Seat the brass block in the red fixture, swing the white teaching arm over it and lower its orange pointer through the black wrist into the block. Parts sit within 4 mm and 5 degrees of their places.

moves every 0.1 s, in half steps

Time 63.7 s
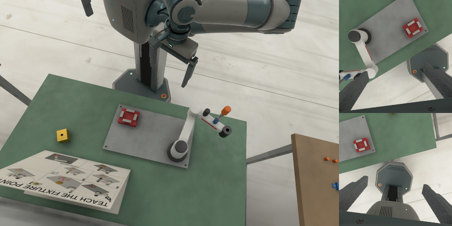C565 R430609395500600500418500557128e362558444 L513633348500600500418500557128e592582375

R499498504 L499498504
R499504504 L499502504
R499516504e501518498 L499514504e499516498
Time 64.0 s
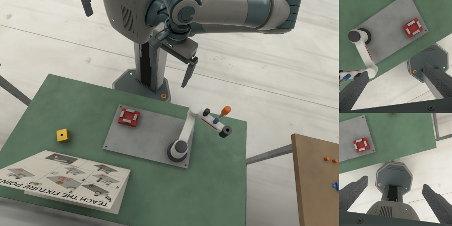C565 R430609395500600500418500557128e362559444 L513633348500600500418500557128e592582375

R499532504e501536498 L499532504e499534498
R499550504e501552498 L499552504e499552498
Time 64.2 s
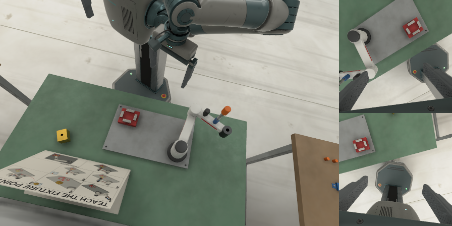C565 R430611395500600500418500557128e362561444 L513635348500600500418500557128e592584375

R499564502e497560495 L499564502e501562496
R499566502e497562495 L499564502e502562494
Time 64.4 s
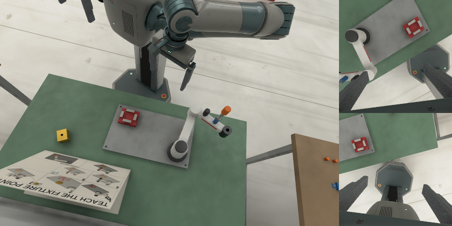C565 R430616395500600500418500557128e362565444 L513640348500600500418500557128e592589375

R499560504e499560496 L501558502e501560496
R499554504e499558498 L501554504e501556498
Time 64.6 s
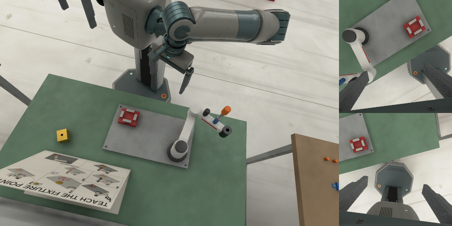C565 R430622395500600500418500557128e362570444 L513646348500600500418500557128e592594375

R501552504e501556498 L501550504e498554499
R501552504e501556498 L499552504e499554498
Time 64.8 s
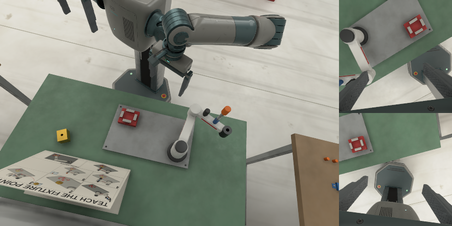C565 R430625395500600500418500557128e362575444 L513649348500600500418500557128e592599375

R499550504e502554499 L499550502e498552499
R499540504e504552501 L499540502e496548501
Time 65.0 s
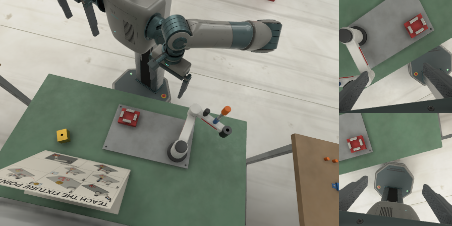C565 R430630395500600500418500557128e362579444 L513655348500600500418500557128e592603375

R499524504 L499524504
L499508504
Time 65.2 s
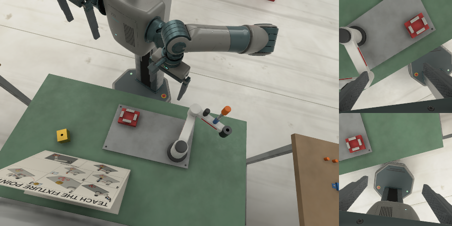C565 R430633395500600500418500557128e362583444 L513658348500600500418500557128e592607375

hold
hold
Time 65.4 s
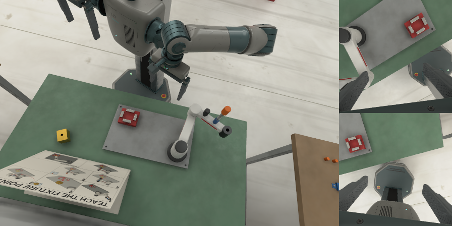C565 R430633395500600500418500557128e362583444 L513658348500600500418500557128e592607375

hold
hold
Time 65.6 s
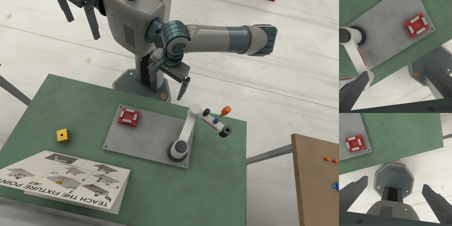C565 R430634395500600500418500557128e362583444 L513658348500600500418500557128e592607375

R492512485500502500495
R481528464500506500490
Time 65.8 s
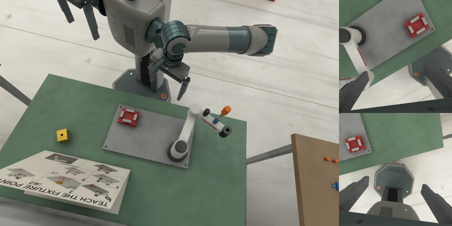C565 R429634394500600500418500557118e362584444 L513658348500600500418500557128e592607375

R468552429500512500500
R457570401500516500495e492546448
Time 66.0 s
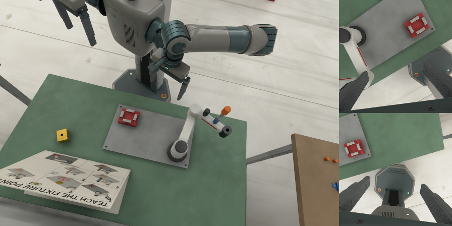C565 R427639388500600500420500560113e361586441 L513658348500600500418500557128e592607375

R448584382498522499500e494552440
R444590374498526499495e497554437
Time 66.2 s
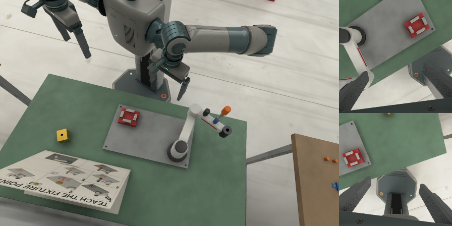C565 R422646377501600501424500565108e361590436 L513658348500600500418500557128e592607375

R442592374498530501500e500558434
R442592374498532501495e507560431
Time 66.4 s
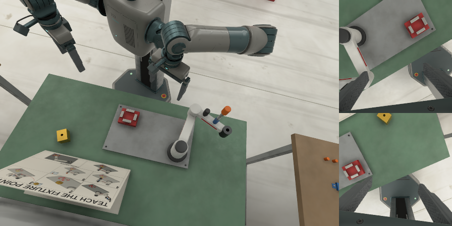C565 R419651369501600501428500570108e361595431 L513658348500600500418500557128e592607375

R442594372498534501500e514564429
R441594369498536501494e519566426
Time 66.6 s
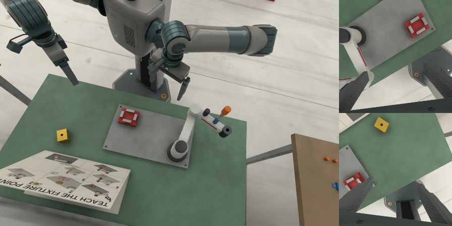C565 R413661356501600501437500578097e361600425 L513658348500600500418500557128e592607375

R441594369498536501500e525570426
R441592369498534501495e532574424
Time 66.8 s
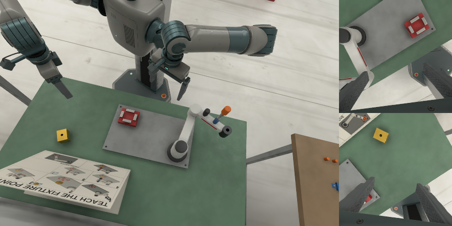C565 R408669345501600501445499584092e363605419 L513658348500600500418500557128e592607375

R442594372498534501500e540580422
R444598374498532501495e547586422
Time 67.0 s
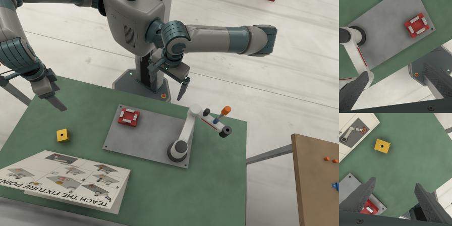C565 R405675337501600501451499587092e366612413 L513658348500600500418500557128e592607375

R446608381496530501500
R450618390496526501495
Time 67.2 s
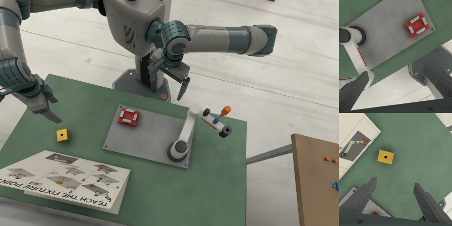C565 R400686325501600501461499592082e370619406 L513658348500600500418500557128e592607375

R457630407496520501500
R466636428497514503500
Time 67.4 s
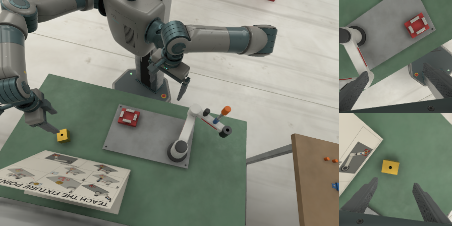C565 R396697317501600501467499594082e374628400 L513658348500600500418500557128e592607375

R480622453
R489596474
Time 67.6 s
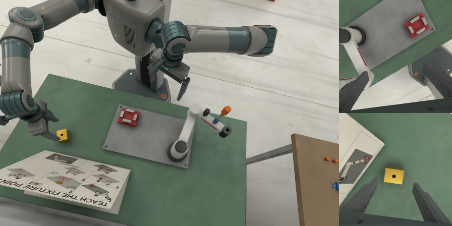C565 R394707313500600501468499595082e377636397 L513658348500600500418500557128e592607375

R496558491
hold
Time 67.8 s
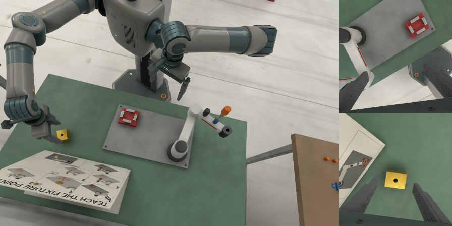C565 R394712312500600500469499595082e377640395 L513658348500600500418500557128e592607375

R498508501498500499500
hold
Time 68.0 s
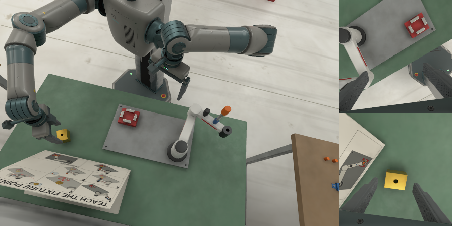C565 R394713312500600500469500595082e377640395 L513658348500600500418500557128e592607375

R499498502
hold
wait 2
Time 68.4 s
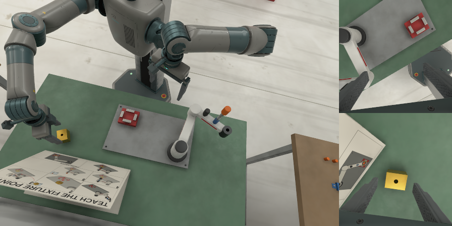C565 R394713312500600500469500595082e377640395 L513658348500600500418500557128e592607375

R500494506
R500494508
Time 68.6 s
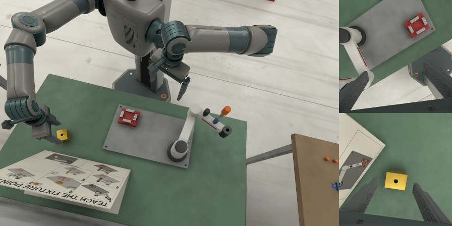C565 R394712312500600500469500595082e376640396 L513658348500600500418500557128e592607375

hold
hold
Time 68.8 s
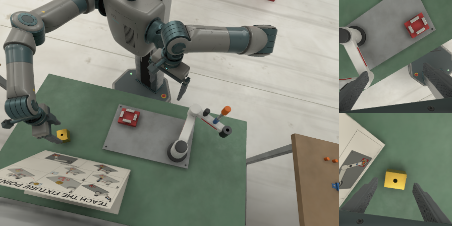C565 R394712312500600500469500595082e376640396 L513658348500600500418500557128e592607375

hold
R499514502
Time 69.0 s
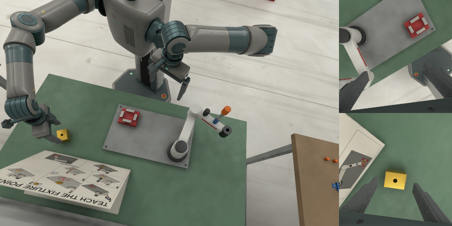C565 R394712312500600500469500595082e376640396 L513658348500600500418500557128e592607375

R499532502
R499552502
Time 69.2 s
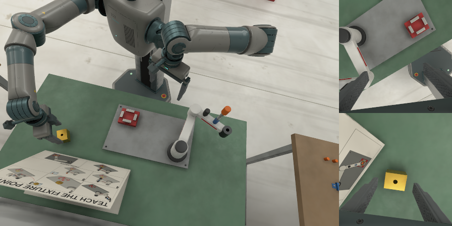C565 R394715312500600500469500595082e376641396 L513658348500600500418500557128e592607375

R501562502
R501558502500502500500
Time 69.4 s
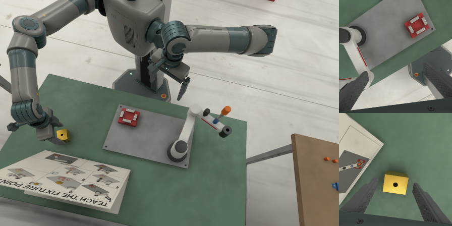C565 R394721312500600500469500595082e375644395 L513658348500600500418500557128e592607375

R499546502
R501528502
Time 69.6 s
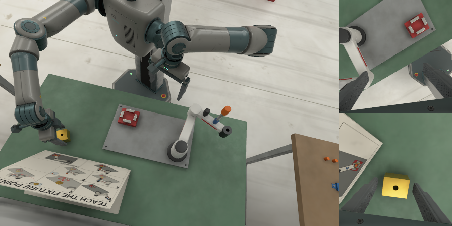C565 R394724312500600500469500595082e375646395 L513658348500600500418500557128e592607375

hold
hold
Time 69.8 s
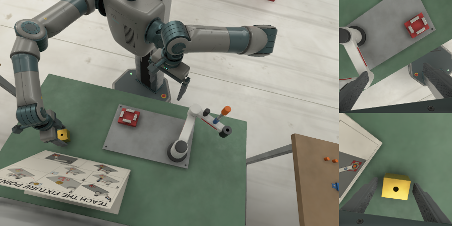C565 R394726312500600500469500595082e375647395 L513658348500600500418500557128e592607375

R499498504500500500460
R499498504500500500460
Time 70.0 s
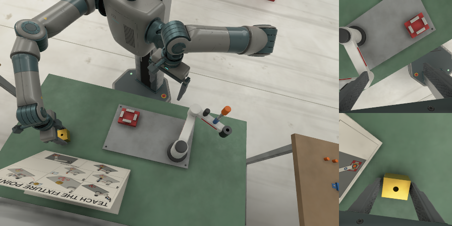C565 R394726312500600500469500595055e375647395 L513658348500600500418500557128e592607375

R499498504500500500460
R499498504500500500490
R499498504500500500490
R499498504500500500490
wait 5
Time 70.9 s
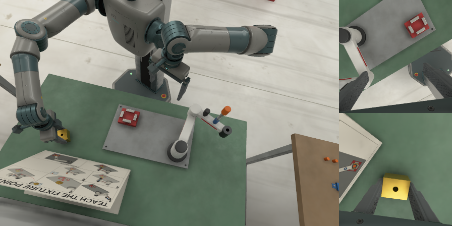C565 R394726312500600500469500595056e375647395 L513658348500600500418500557128e592607375

R501476504 L521498500500490500483
R505450505500498500500 L543498493500478500466
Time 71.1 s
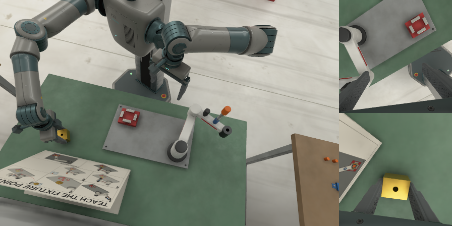C565 R394725312500600501469499595056e375647395 L515658348500600500416500555107e592607375

R518410509500490500500e515446504 L572496487500456500500e542538528
R539380517498480501500 L594494483498440499483e544514564
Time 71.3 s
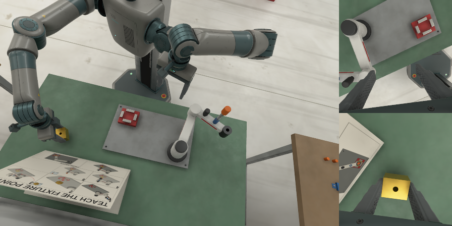C565 R395718312500600501467500594056e375644395 L520658346499600501410499544080e596612377

R572376531498464501500 L602494483498426499500e537480600
R602394543498452499500 L602494483498420499483e529470606
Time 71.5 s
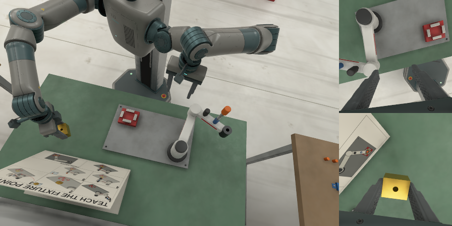C565 R402708315500600500457500590056e376637396 L529658344499600500403499525063e600612384

R627428552500440500500 L596494483499416498500
R642460558502434499500 L593494480499414498492
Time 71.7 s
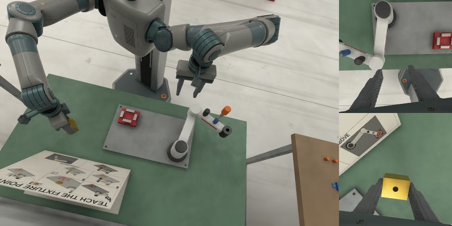C565 R412703319500600499442500582056e378631398 L537657343499600500400499501052e602609393

R649482560502428501500 L591496480499414498500e511484563
R651490561501426498500 L593496480499414498500e506482562
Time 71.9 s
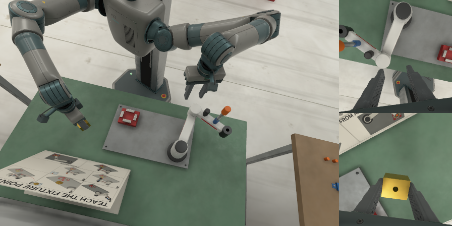C565 R424702323499600500427500568056e380629397 L544657341499600500403499477052e603609398

R653494561500428500500 L594500483499416498500e502480559
R651494563501430498500 L594512485499416498500e502484552
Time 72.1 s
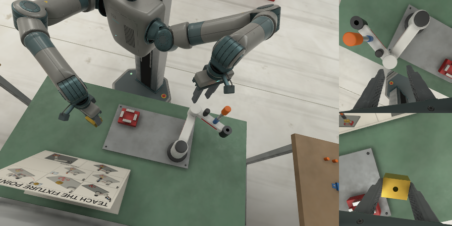C565 R437702328500600500414500552056e384628396 L552657339499600500411499454052e604607404

R651494561500436500500 L588540483499416498500e504492545
R649496560500444500500 L579572485500420500500e507502533
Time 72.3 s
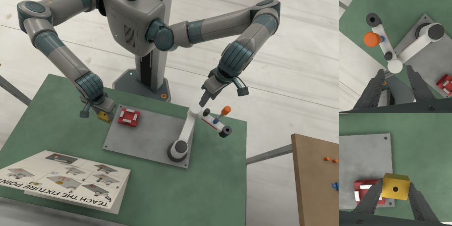C565 R449702333500600500406500535056e389627395 L559661337499600500425500434052e604606408

R642510556500460500500 L555604490501440498500
R627526552501474498500 L532620497499464498500
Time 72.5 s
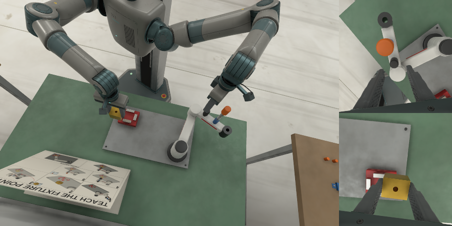C565 R458703336499600500403499526056e396627394 L563667336499600501435500424052e605607410

R589540539 L510610501499484498500
R553544525501494498500 L501584502
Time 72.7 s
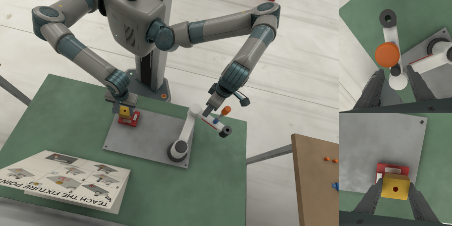C565 R469707340500600500402500520056e401628392 L565680336500600500441500419052e607610410

R522530512 L497548503
hold
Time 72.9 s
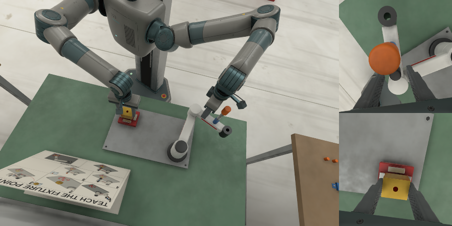C565 R470711341500600500402500520056e402630391 L565684336500600500441501419052e608612409

hold
hold
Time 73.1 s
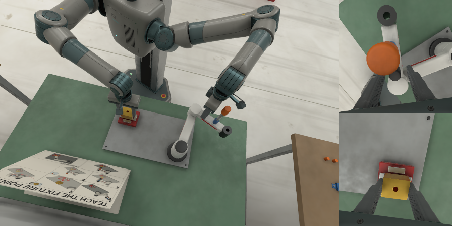C565 R470711341500600500402500520056e402631391 L564684336500600500441500419052e608612409

L501498504
hold
R499496502
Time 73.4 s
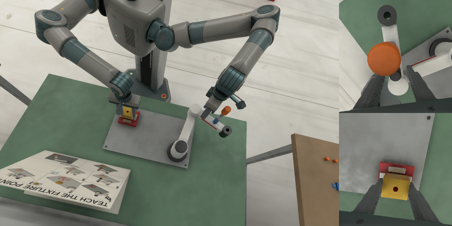C565 R471711341500600500402500520056e402631391 L565684336500600500441500419052e608612409

R501500502
R501502502
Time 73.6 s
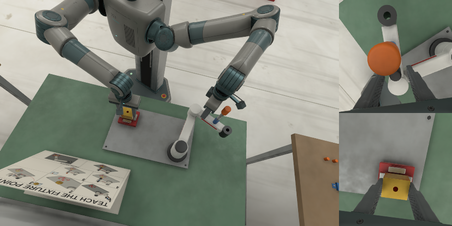C565 R471711341500600500402500520056e402631391 L565684336500600500441500419052e608612410

R501506502
R499506502
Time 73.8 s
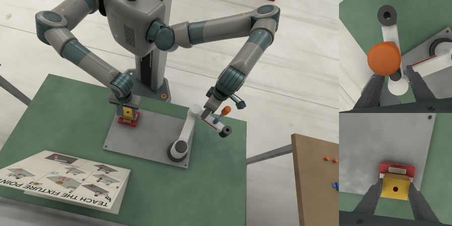C565 R471712341500600500402500520056e402632391 L565684336500600500441500419052e608612410

R499508502
R499508504
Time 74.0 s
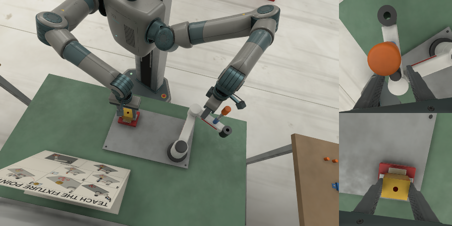C565 R471714341500600500402500520056e402632391 L565684336500600500441500419052e608612410

R499508504
R499508504
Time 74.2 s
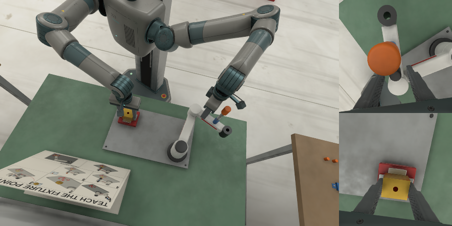C565 R471715341500600500402500520056e402633391 L565684336500600500441500419052e608612410

R499508504
R499508502
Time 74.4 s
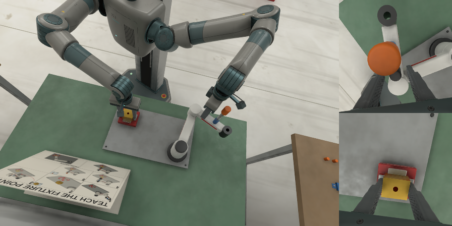C565 R471716341500600500402500520056e402634390 L565684336500600500441500419052e608612410

hold
hold
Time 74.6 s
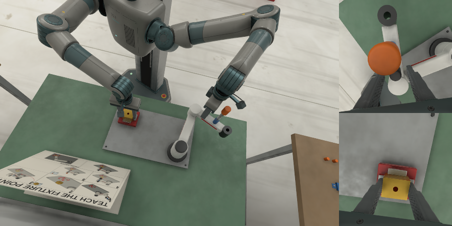C565 R471717341500600500402500520056e402634390 L565684336500600500441500419052e608612410

hold
hold
R499494502
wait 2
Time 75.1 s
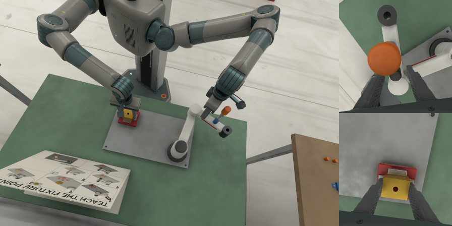C565 R471717341500600500402500520056e403634390 L565684336500600500441500419052e608612409

hold
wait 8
R499498504500500500524 L499498504500500500460
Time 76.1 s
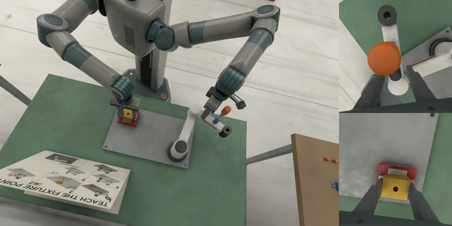C565 R471717341500600500402500520056e403634390 L565684336500600500441500419052e608612409

L499498504500500500460
L499498502500500500463
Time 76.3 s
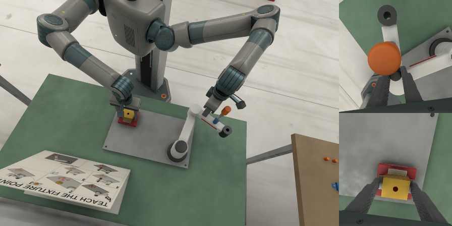C565 R471716341500600500402500520080e403634390 L565684336500600500441500419025e608612409

hold
R499498502 L499498504
R499484502 L493498509500494500500
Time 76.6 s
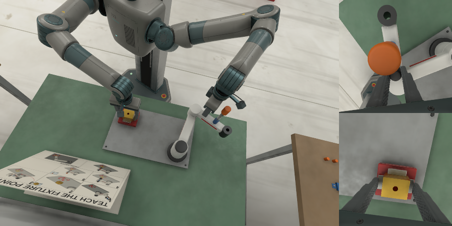C565 R471716341500600500402500520080e403634390 L565684336500600500441500419025e608612409

R499462504 L485498517500484500500
R492424506 L472498527500470500500
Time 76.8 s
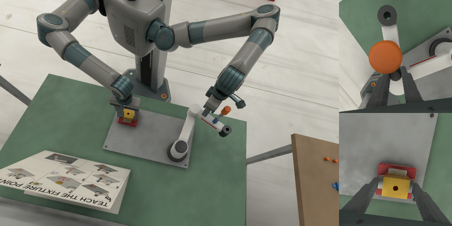C565 R471715341500600500402500520080e403633390 L564684337500600500443500418025e608611410

R481390507 L456498538500456500500
R453374512 L438498545500444500500
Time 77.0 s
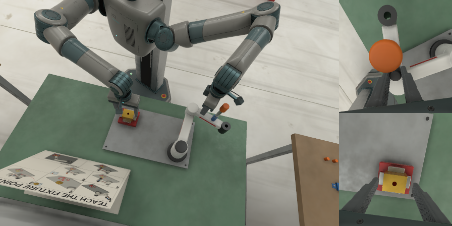C565 R470707341500600500402500520080e402629392 L561684339500600500453500412026e606609411

R420376519 L421498551500434500500e473456501
R387398527 L407498549499426502500e475466487
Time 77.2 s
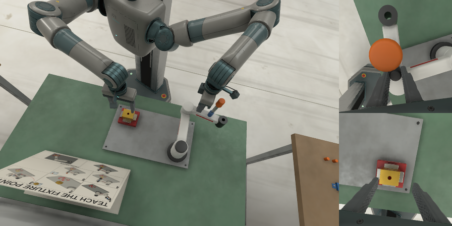C565 R467699342500600500402500520080e397624395 L557684342501600500465500406026e604605411

R365418531 L398498544499422502500e477474471
R354434534 L393498534499422502500e475478449
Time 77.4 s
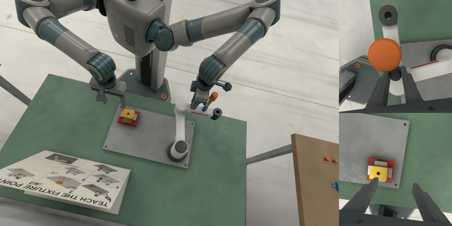C565 R454689344500600500402500520080e388620399 L547684346501600500492500400026e602602410

R351440537 L391498526499422502500e458462441
R349442537 L387498516499422502500e453464424
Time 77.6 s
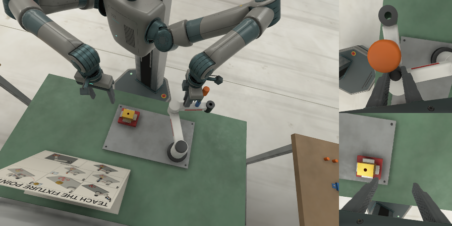C565 R442684347500600500402500520080e378617403 L539684348501600500515500401026e599599405

R349444537 L384498507499420502500e445466414
R349444535e404480569 L383498496499420502500e438468404
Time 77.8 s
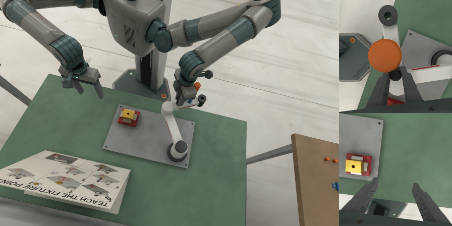C565 R430680349500600500402500520080e368615409 L530684348501600500537499407026e594595399

R354446534e412484569 L383498486499420502500e423462404
R375452530e429488559 L385498474499422502500e419470396
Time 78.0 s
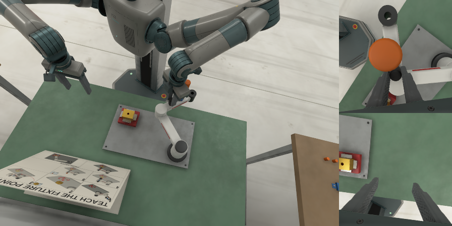C565 R417675352500600500402500520080e360614415 L520684347501600500558499418026e588592392

R402464525e448494544 L386498462499422502500e414474397
R439478516 L389498450499422502500e413486397
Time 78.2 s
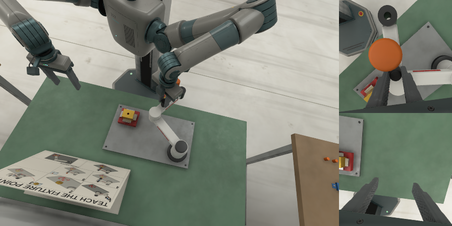C565 R408672354501600500402501520080e355613420 L511684344501600500574499433026e581589384

R470488510 L394498441499420502500e414496397
L400498433498420501500e421510397
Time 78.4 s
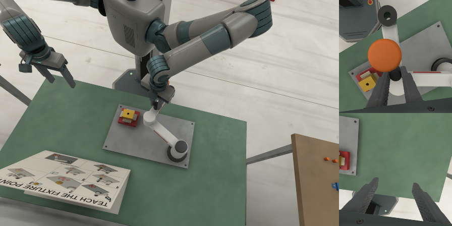C565 R405671355500600500402500520080e353613422 L503684340501600500588499452026e574588376

L406496422498420501500e419510405
L414496414498422501500e424520408
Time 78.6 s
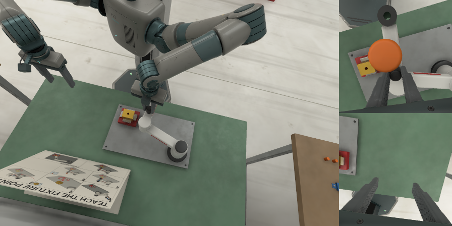C565 R405671355500600500402500520080e353613422 L495684334501600500596499474026e568589368

L422496406499422502500e426522415
L438496408499428502500e438530425
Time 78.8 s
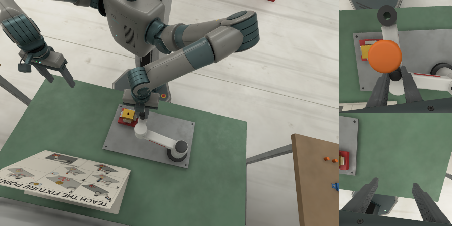C565 R404671355500600500402500520080e353613422 L490684328501600500600499491026e562590361

L451496414499436502500e447526437
L466496430498450501500e456518457
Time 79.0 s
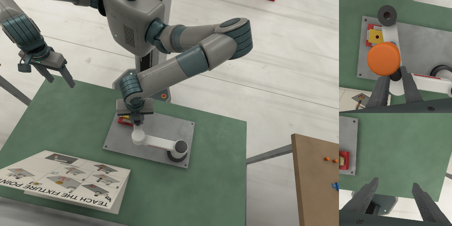C565 R404671355500600500402500520080e353613422 L484684318500600501599500516026e557592356

L478496446498464501500e468516466
L486496467498478501500e482514476
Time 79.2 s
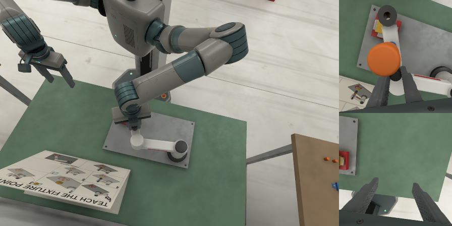C565 R404671355500600500402500520080e353613422 L482684313500600501596500529026e554593353

hold
hold
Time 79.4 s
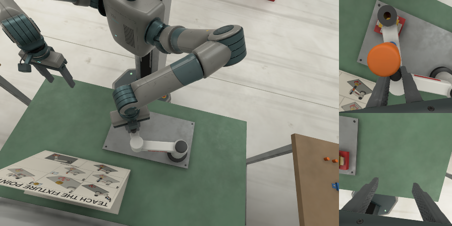C565 R405671355500600500402500520080e353612422 L482684311500600500594500533026e553594351

hold
hold
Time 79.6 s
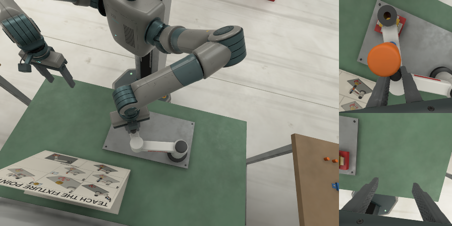C565 R405671355500600500402500520080e353612422 L482684311500600500594500533026e553595351

hold
hold
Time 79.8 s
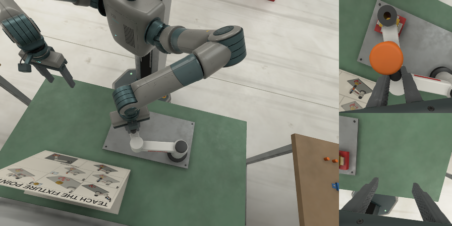C565 R405671355500600500402500520080e353612422 L482684311500600500594500533026e553595351

hold
R498500501
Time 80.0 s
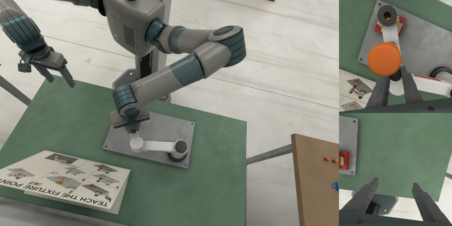C565 R404671355500600500402500520080e353612422 L482684311500600500594500533026e553595351

hold
hold
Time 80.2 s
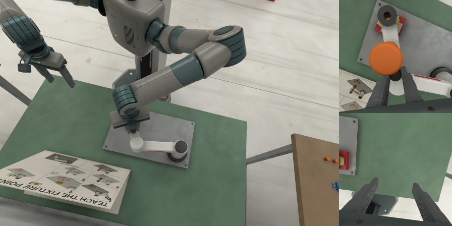C565 R404671355500600500402500520080e353613422 L482684311500600500594500533026e553595351

R499498504
hold
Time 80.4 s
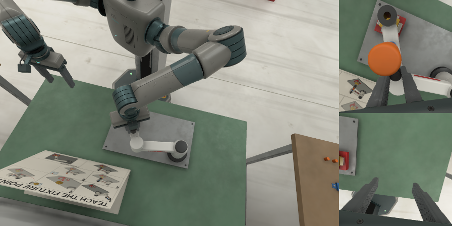C565 R404671354500600500402500520080e353613422 L482684311500600500594500533025e553595351

hold
L499496502500500500527
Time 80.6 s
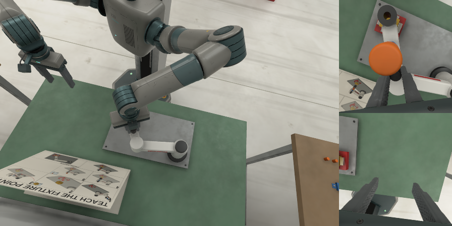C565 R404671355500600500402500520080e353613422 L482684311500600500594500533025e553595351

hold
hold
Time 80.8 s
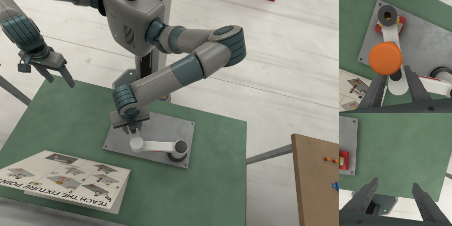C565 R404671355500600500402500520080e353613422 L482684311500600500594500533043e553594351

hold
L501494504
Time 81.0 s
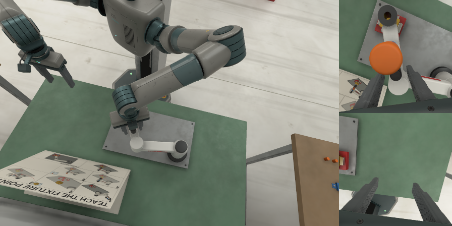C565 R404671355500600500402500520080e353613422 L482684311500600500594500533052e553595351

L500476506
L497450512
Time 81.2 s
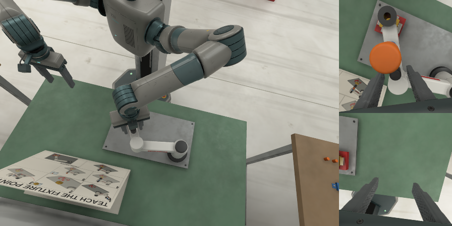C565 R404671355500600500402500520080e353613422 L482682311500600500594500533052e554594352

L491424525e498480520
L485408539e506486516
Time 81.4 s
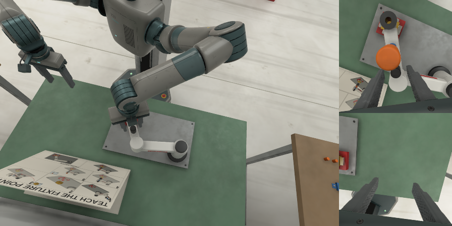C565 R404671355500600500402500520080e353613422 L481676313500600500594500533052e554592353

L480406557e505484520
L477414566e500480521
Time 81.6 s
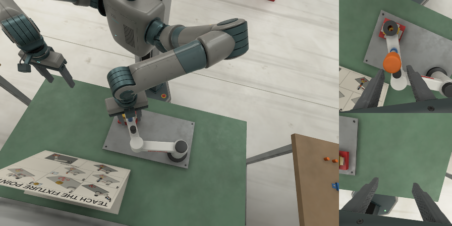C565 R404671355500600500402500520080e353613422 L479668317500600500594500533052e555591355

L478434562e498486514
L481452553e499498502
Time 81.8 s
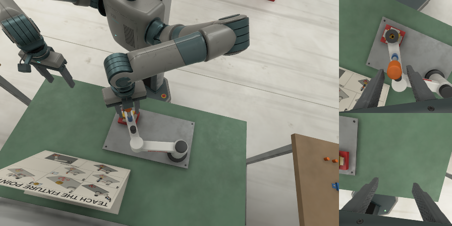C565 R404671355500600500402500520080e353613422 L478663322500600500594500533052e555589357

L489474532e500504494
L495488517500498500500e498506493
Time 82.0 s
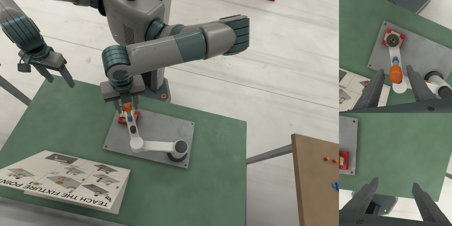C565 R404671355500600500402500520080e353613422 L477661325500600500594500533052e555590357

hold
L499498504500500500460
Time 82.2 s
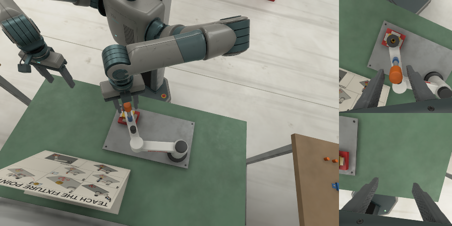C565 R404671355500600500402500520080e353613422 L477661325500600500594500534050e555590357

L499498504500500500460
L499498504500500500465
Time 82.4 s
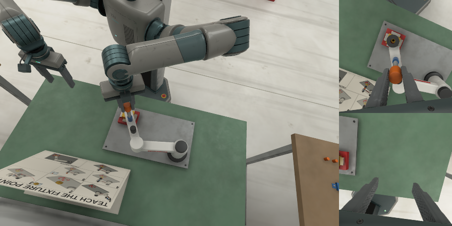C565 R404671355500600500402500520080e353613422 L476661325500600500594500534027e555590357

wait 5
L499496504
L498496506
hold
hold
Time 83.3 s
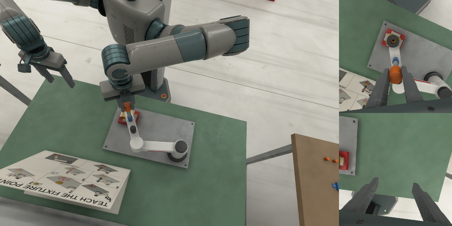C565 R404671355500600500402500520080e353613422 L476661325500600500594500534027e555590357

L498474506
L498450506
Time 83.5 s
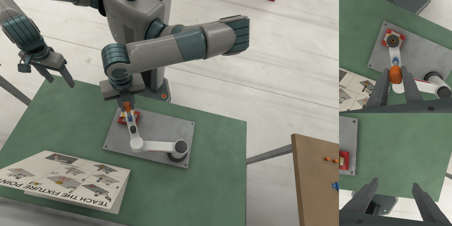C565 R404671354500600500402500520080e353613422 L476659325500600500594500534027e555590358

L497424510
L495414519
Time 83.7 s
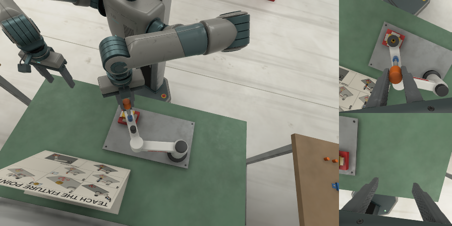C565 R404671355500600500402500520080e353613422 L476655325500600500594500534027e555588359

L486428544e489480516
L477454568e493494502
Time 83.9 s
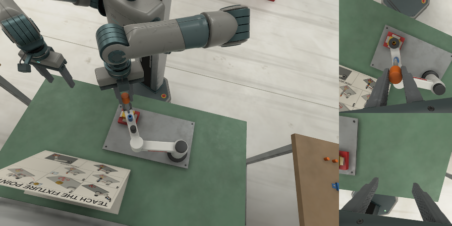C565 R404671355500600500402500520080e353613422 L475647329500600500594500534027e554586361

L473490582e494498498
L474520580e494498498
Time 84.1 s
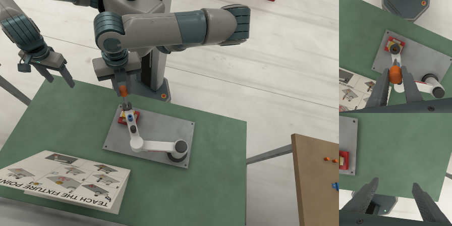C565 R404671355500600500402500520080e353613422 L473647335500600499594500534027e554585362

L481542561502500501500
L489550539
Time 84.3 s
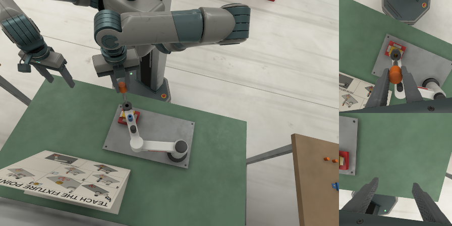C565 R404671355500600500402500520080e353613422 L471650339500600499594500534027e554585362

L495540517
hold
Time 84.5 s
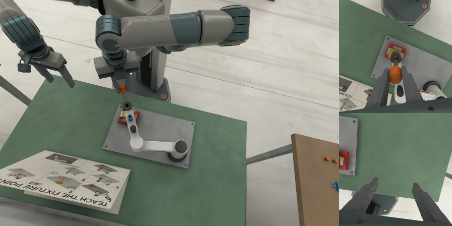C565 R404671355500600500402500520080e353613422 L471655341500600500594500534027e554586361

L499506504
hold
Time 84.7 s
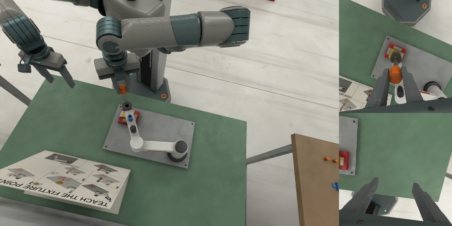C565 R404671354500600500402500520080e353613422 L471655341500600500594500534027e554586361

hold
hold
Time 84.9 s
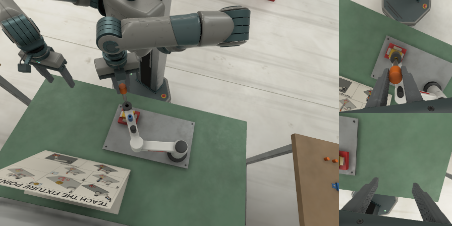C565 R404671355500600500402500520080e353613422 L471655341500600500594500534027e554586361

L501510502
L501524502
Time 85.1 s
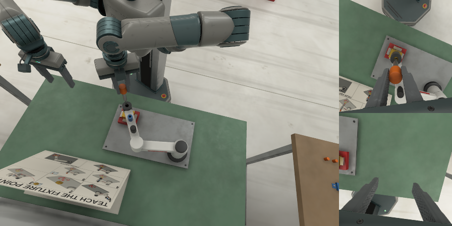C565 R404671355500600500402500520080e353613422 L471656341500600500594500534027e554586361

L503542503
L501552502
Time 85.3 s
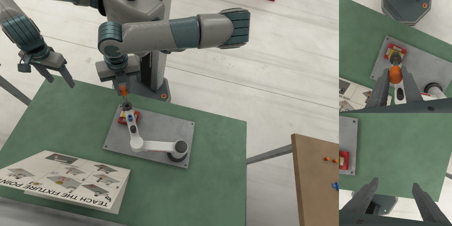C565 R404671355500600500402500520080e353613422 L471660341500600500594500534027e554587360

L501558504e498520477
L499560504e497522474
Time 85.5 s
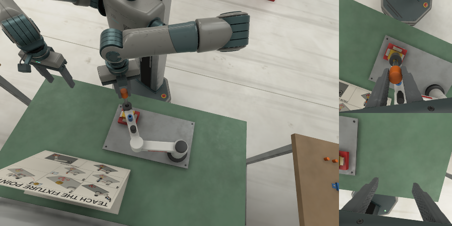C565 R404671355500600500402500520080e353613422 L471665341500600500594500534027e554588359

L499562502
L498562501
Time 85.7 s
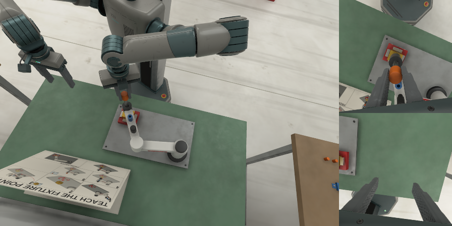C565 R404671355500600500402500520080e353613422 L471670341500600500594500534027e554590357

L498562499
L496560501
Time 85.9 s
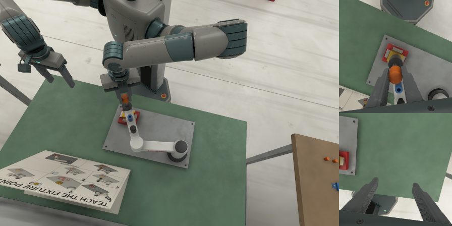C565 R404671355500600500402500520080e353613422 L471676341500600500594500534027e554591355

L498558501
L498556501
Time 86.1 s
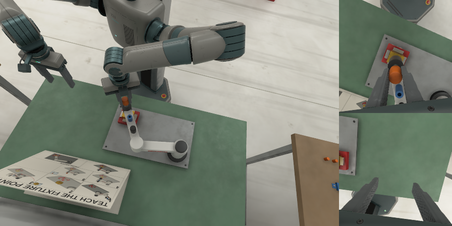C565 R404671355500600500402500520080e353613422 L471681341500600500594500534027e553592353

L499546502e492518477
L499534504
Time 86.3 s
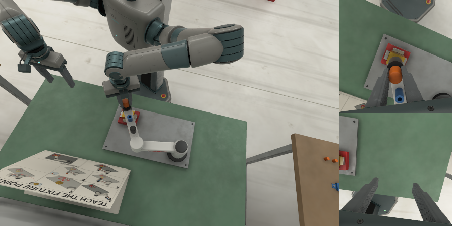C565 R404671355500600500402500520080e353613422 L471685341500600500594500534027e552593352

L499520504
hold
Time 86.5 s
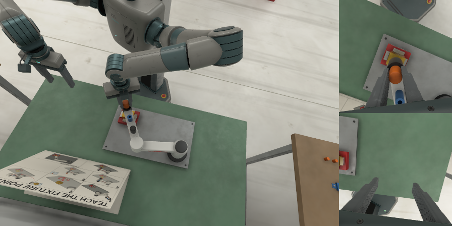C565 R404671355500600500402500520080e353613422 L471687341500600500594500534027e552594351

hold
L501498504
hold
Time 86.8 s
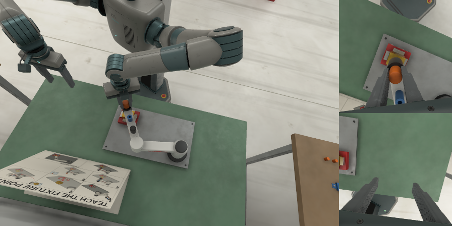C565 R404671355500600500402500520080e353613422 L471687341500600500594500534027e552594351

hold
L501498502500500500521
hold
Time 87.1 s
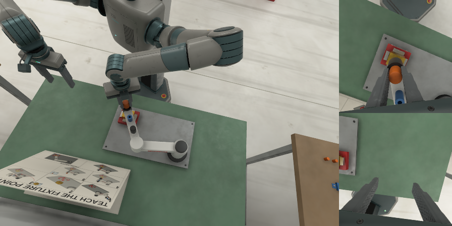C565 R404671355500600500402500520080e353613422 L471687341500600500594500534032e552594351

hold
L499498504
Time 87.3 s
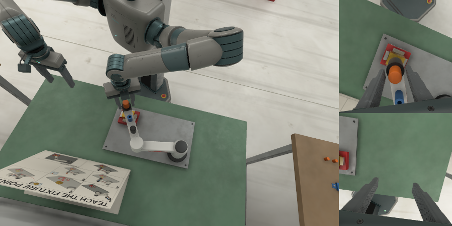C565 R404671355500600500402500520080e353613422 L471687341500600500594500534048e552594351

L499488504500500500515
L499470504
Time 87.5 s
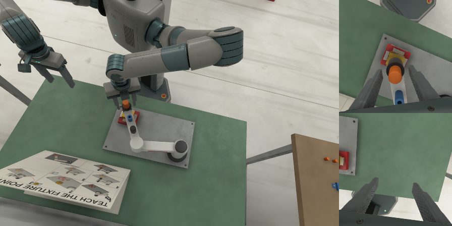C565 R404671355500600500402500520080e353613422 L471687341500600500594500534063e552594351

L499440502500500500515
L499408502
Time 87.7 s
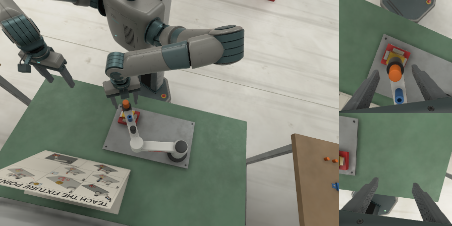C565 R404671355500600500402500520080e353613422 L471683341500600500594500534078e553593352

L499384504500500500512e506472531
L499374504e503470534
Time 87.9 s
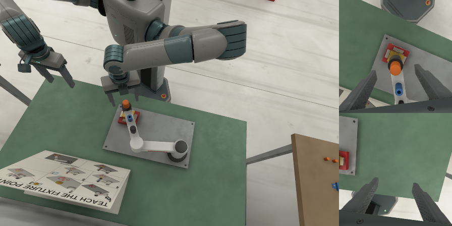C565 R404671355500600500402500520080e353613422 L471674341499600500594500534090e554591355

L499382504e498474529
L499402504e495476524
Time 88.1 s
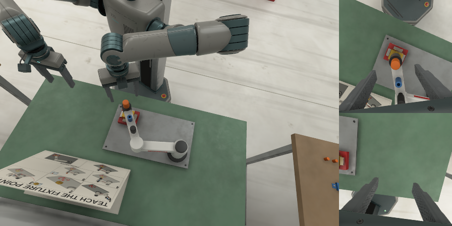C565 R404671355500600500402500520080e353613422 L471664341499600500594501534090e554588358

L499432504e494484515
L499462504
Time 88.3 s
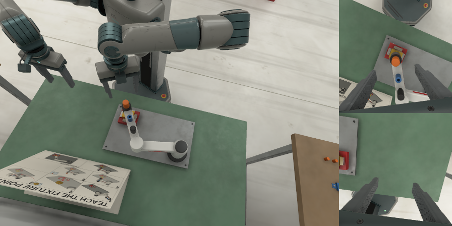C565 R404671355500600500402500520080e353613422 L471658341499600500594500534090e554587360

hold
hold
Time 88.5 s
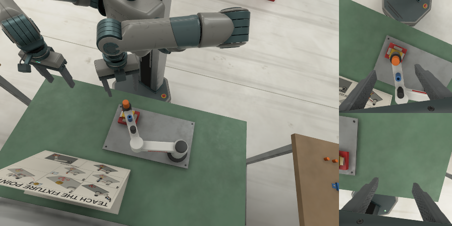C565 R404671355500600500402500520080e353613422 L471656341499600500594500534090e554586360

hold
hold
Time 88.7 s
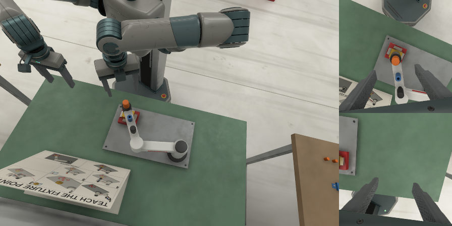C565 R404671355500600500402500520080e353613422 L471656341500600500594500534090e554586360

hold
hold
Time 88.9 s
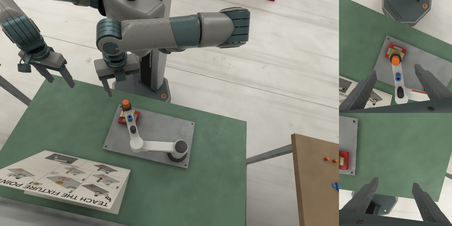C565 R404671355500600500402500520080e353613422 L471656341500600500594500534090e554586360

hold
hold
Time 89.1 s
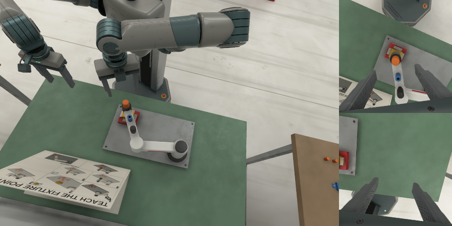C565 R404671355500600500402500520080e353613422 L471656341500600500594500534090e554586360

hold
hold
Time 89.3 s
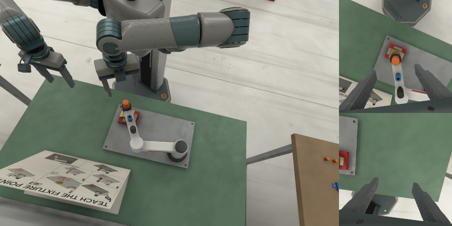C565 R404671355500600500402500520080e353613422 L471656341500600500594500534090e554586360

done
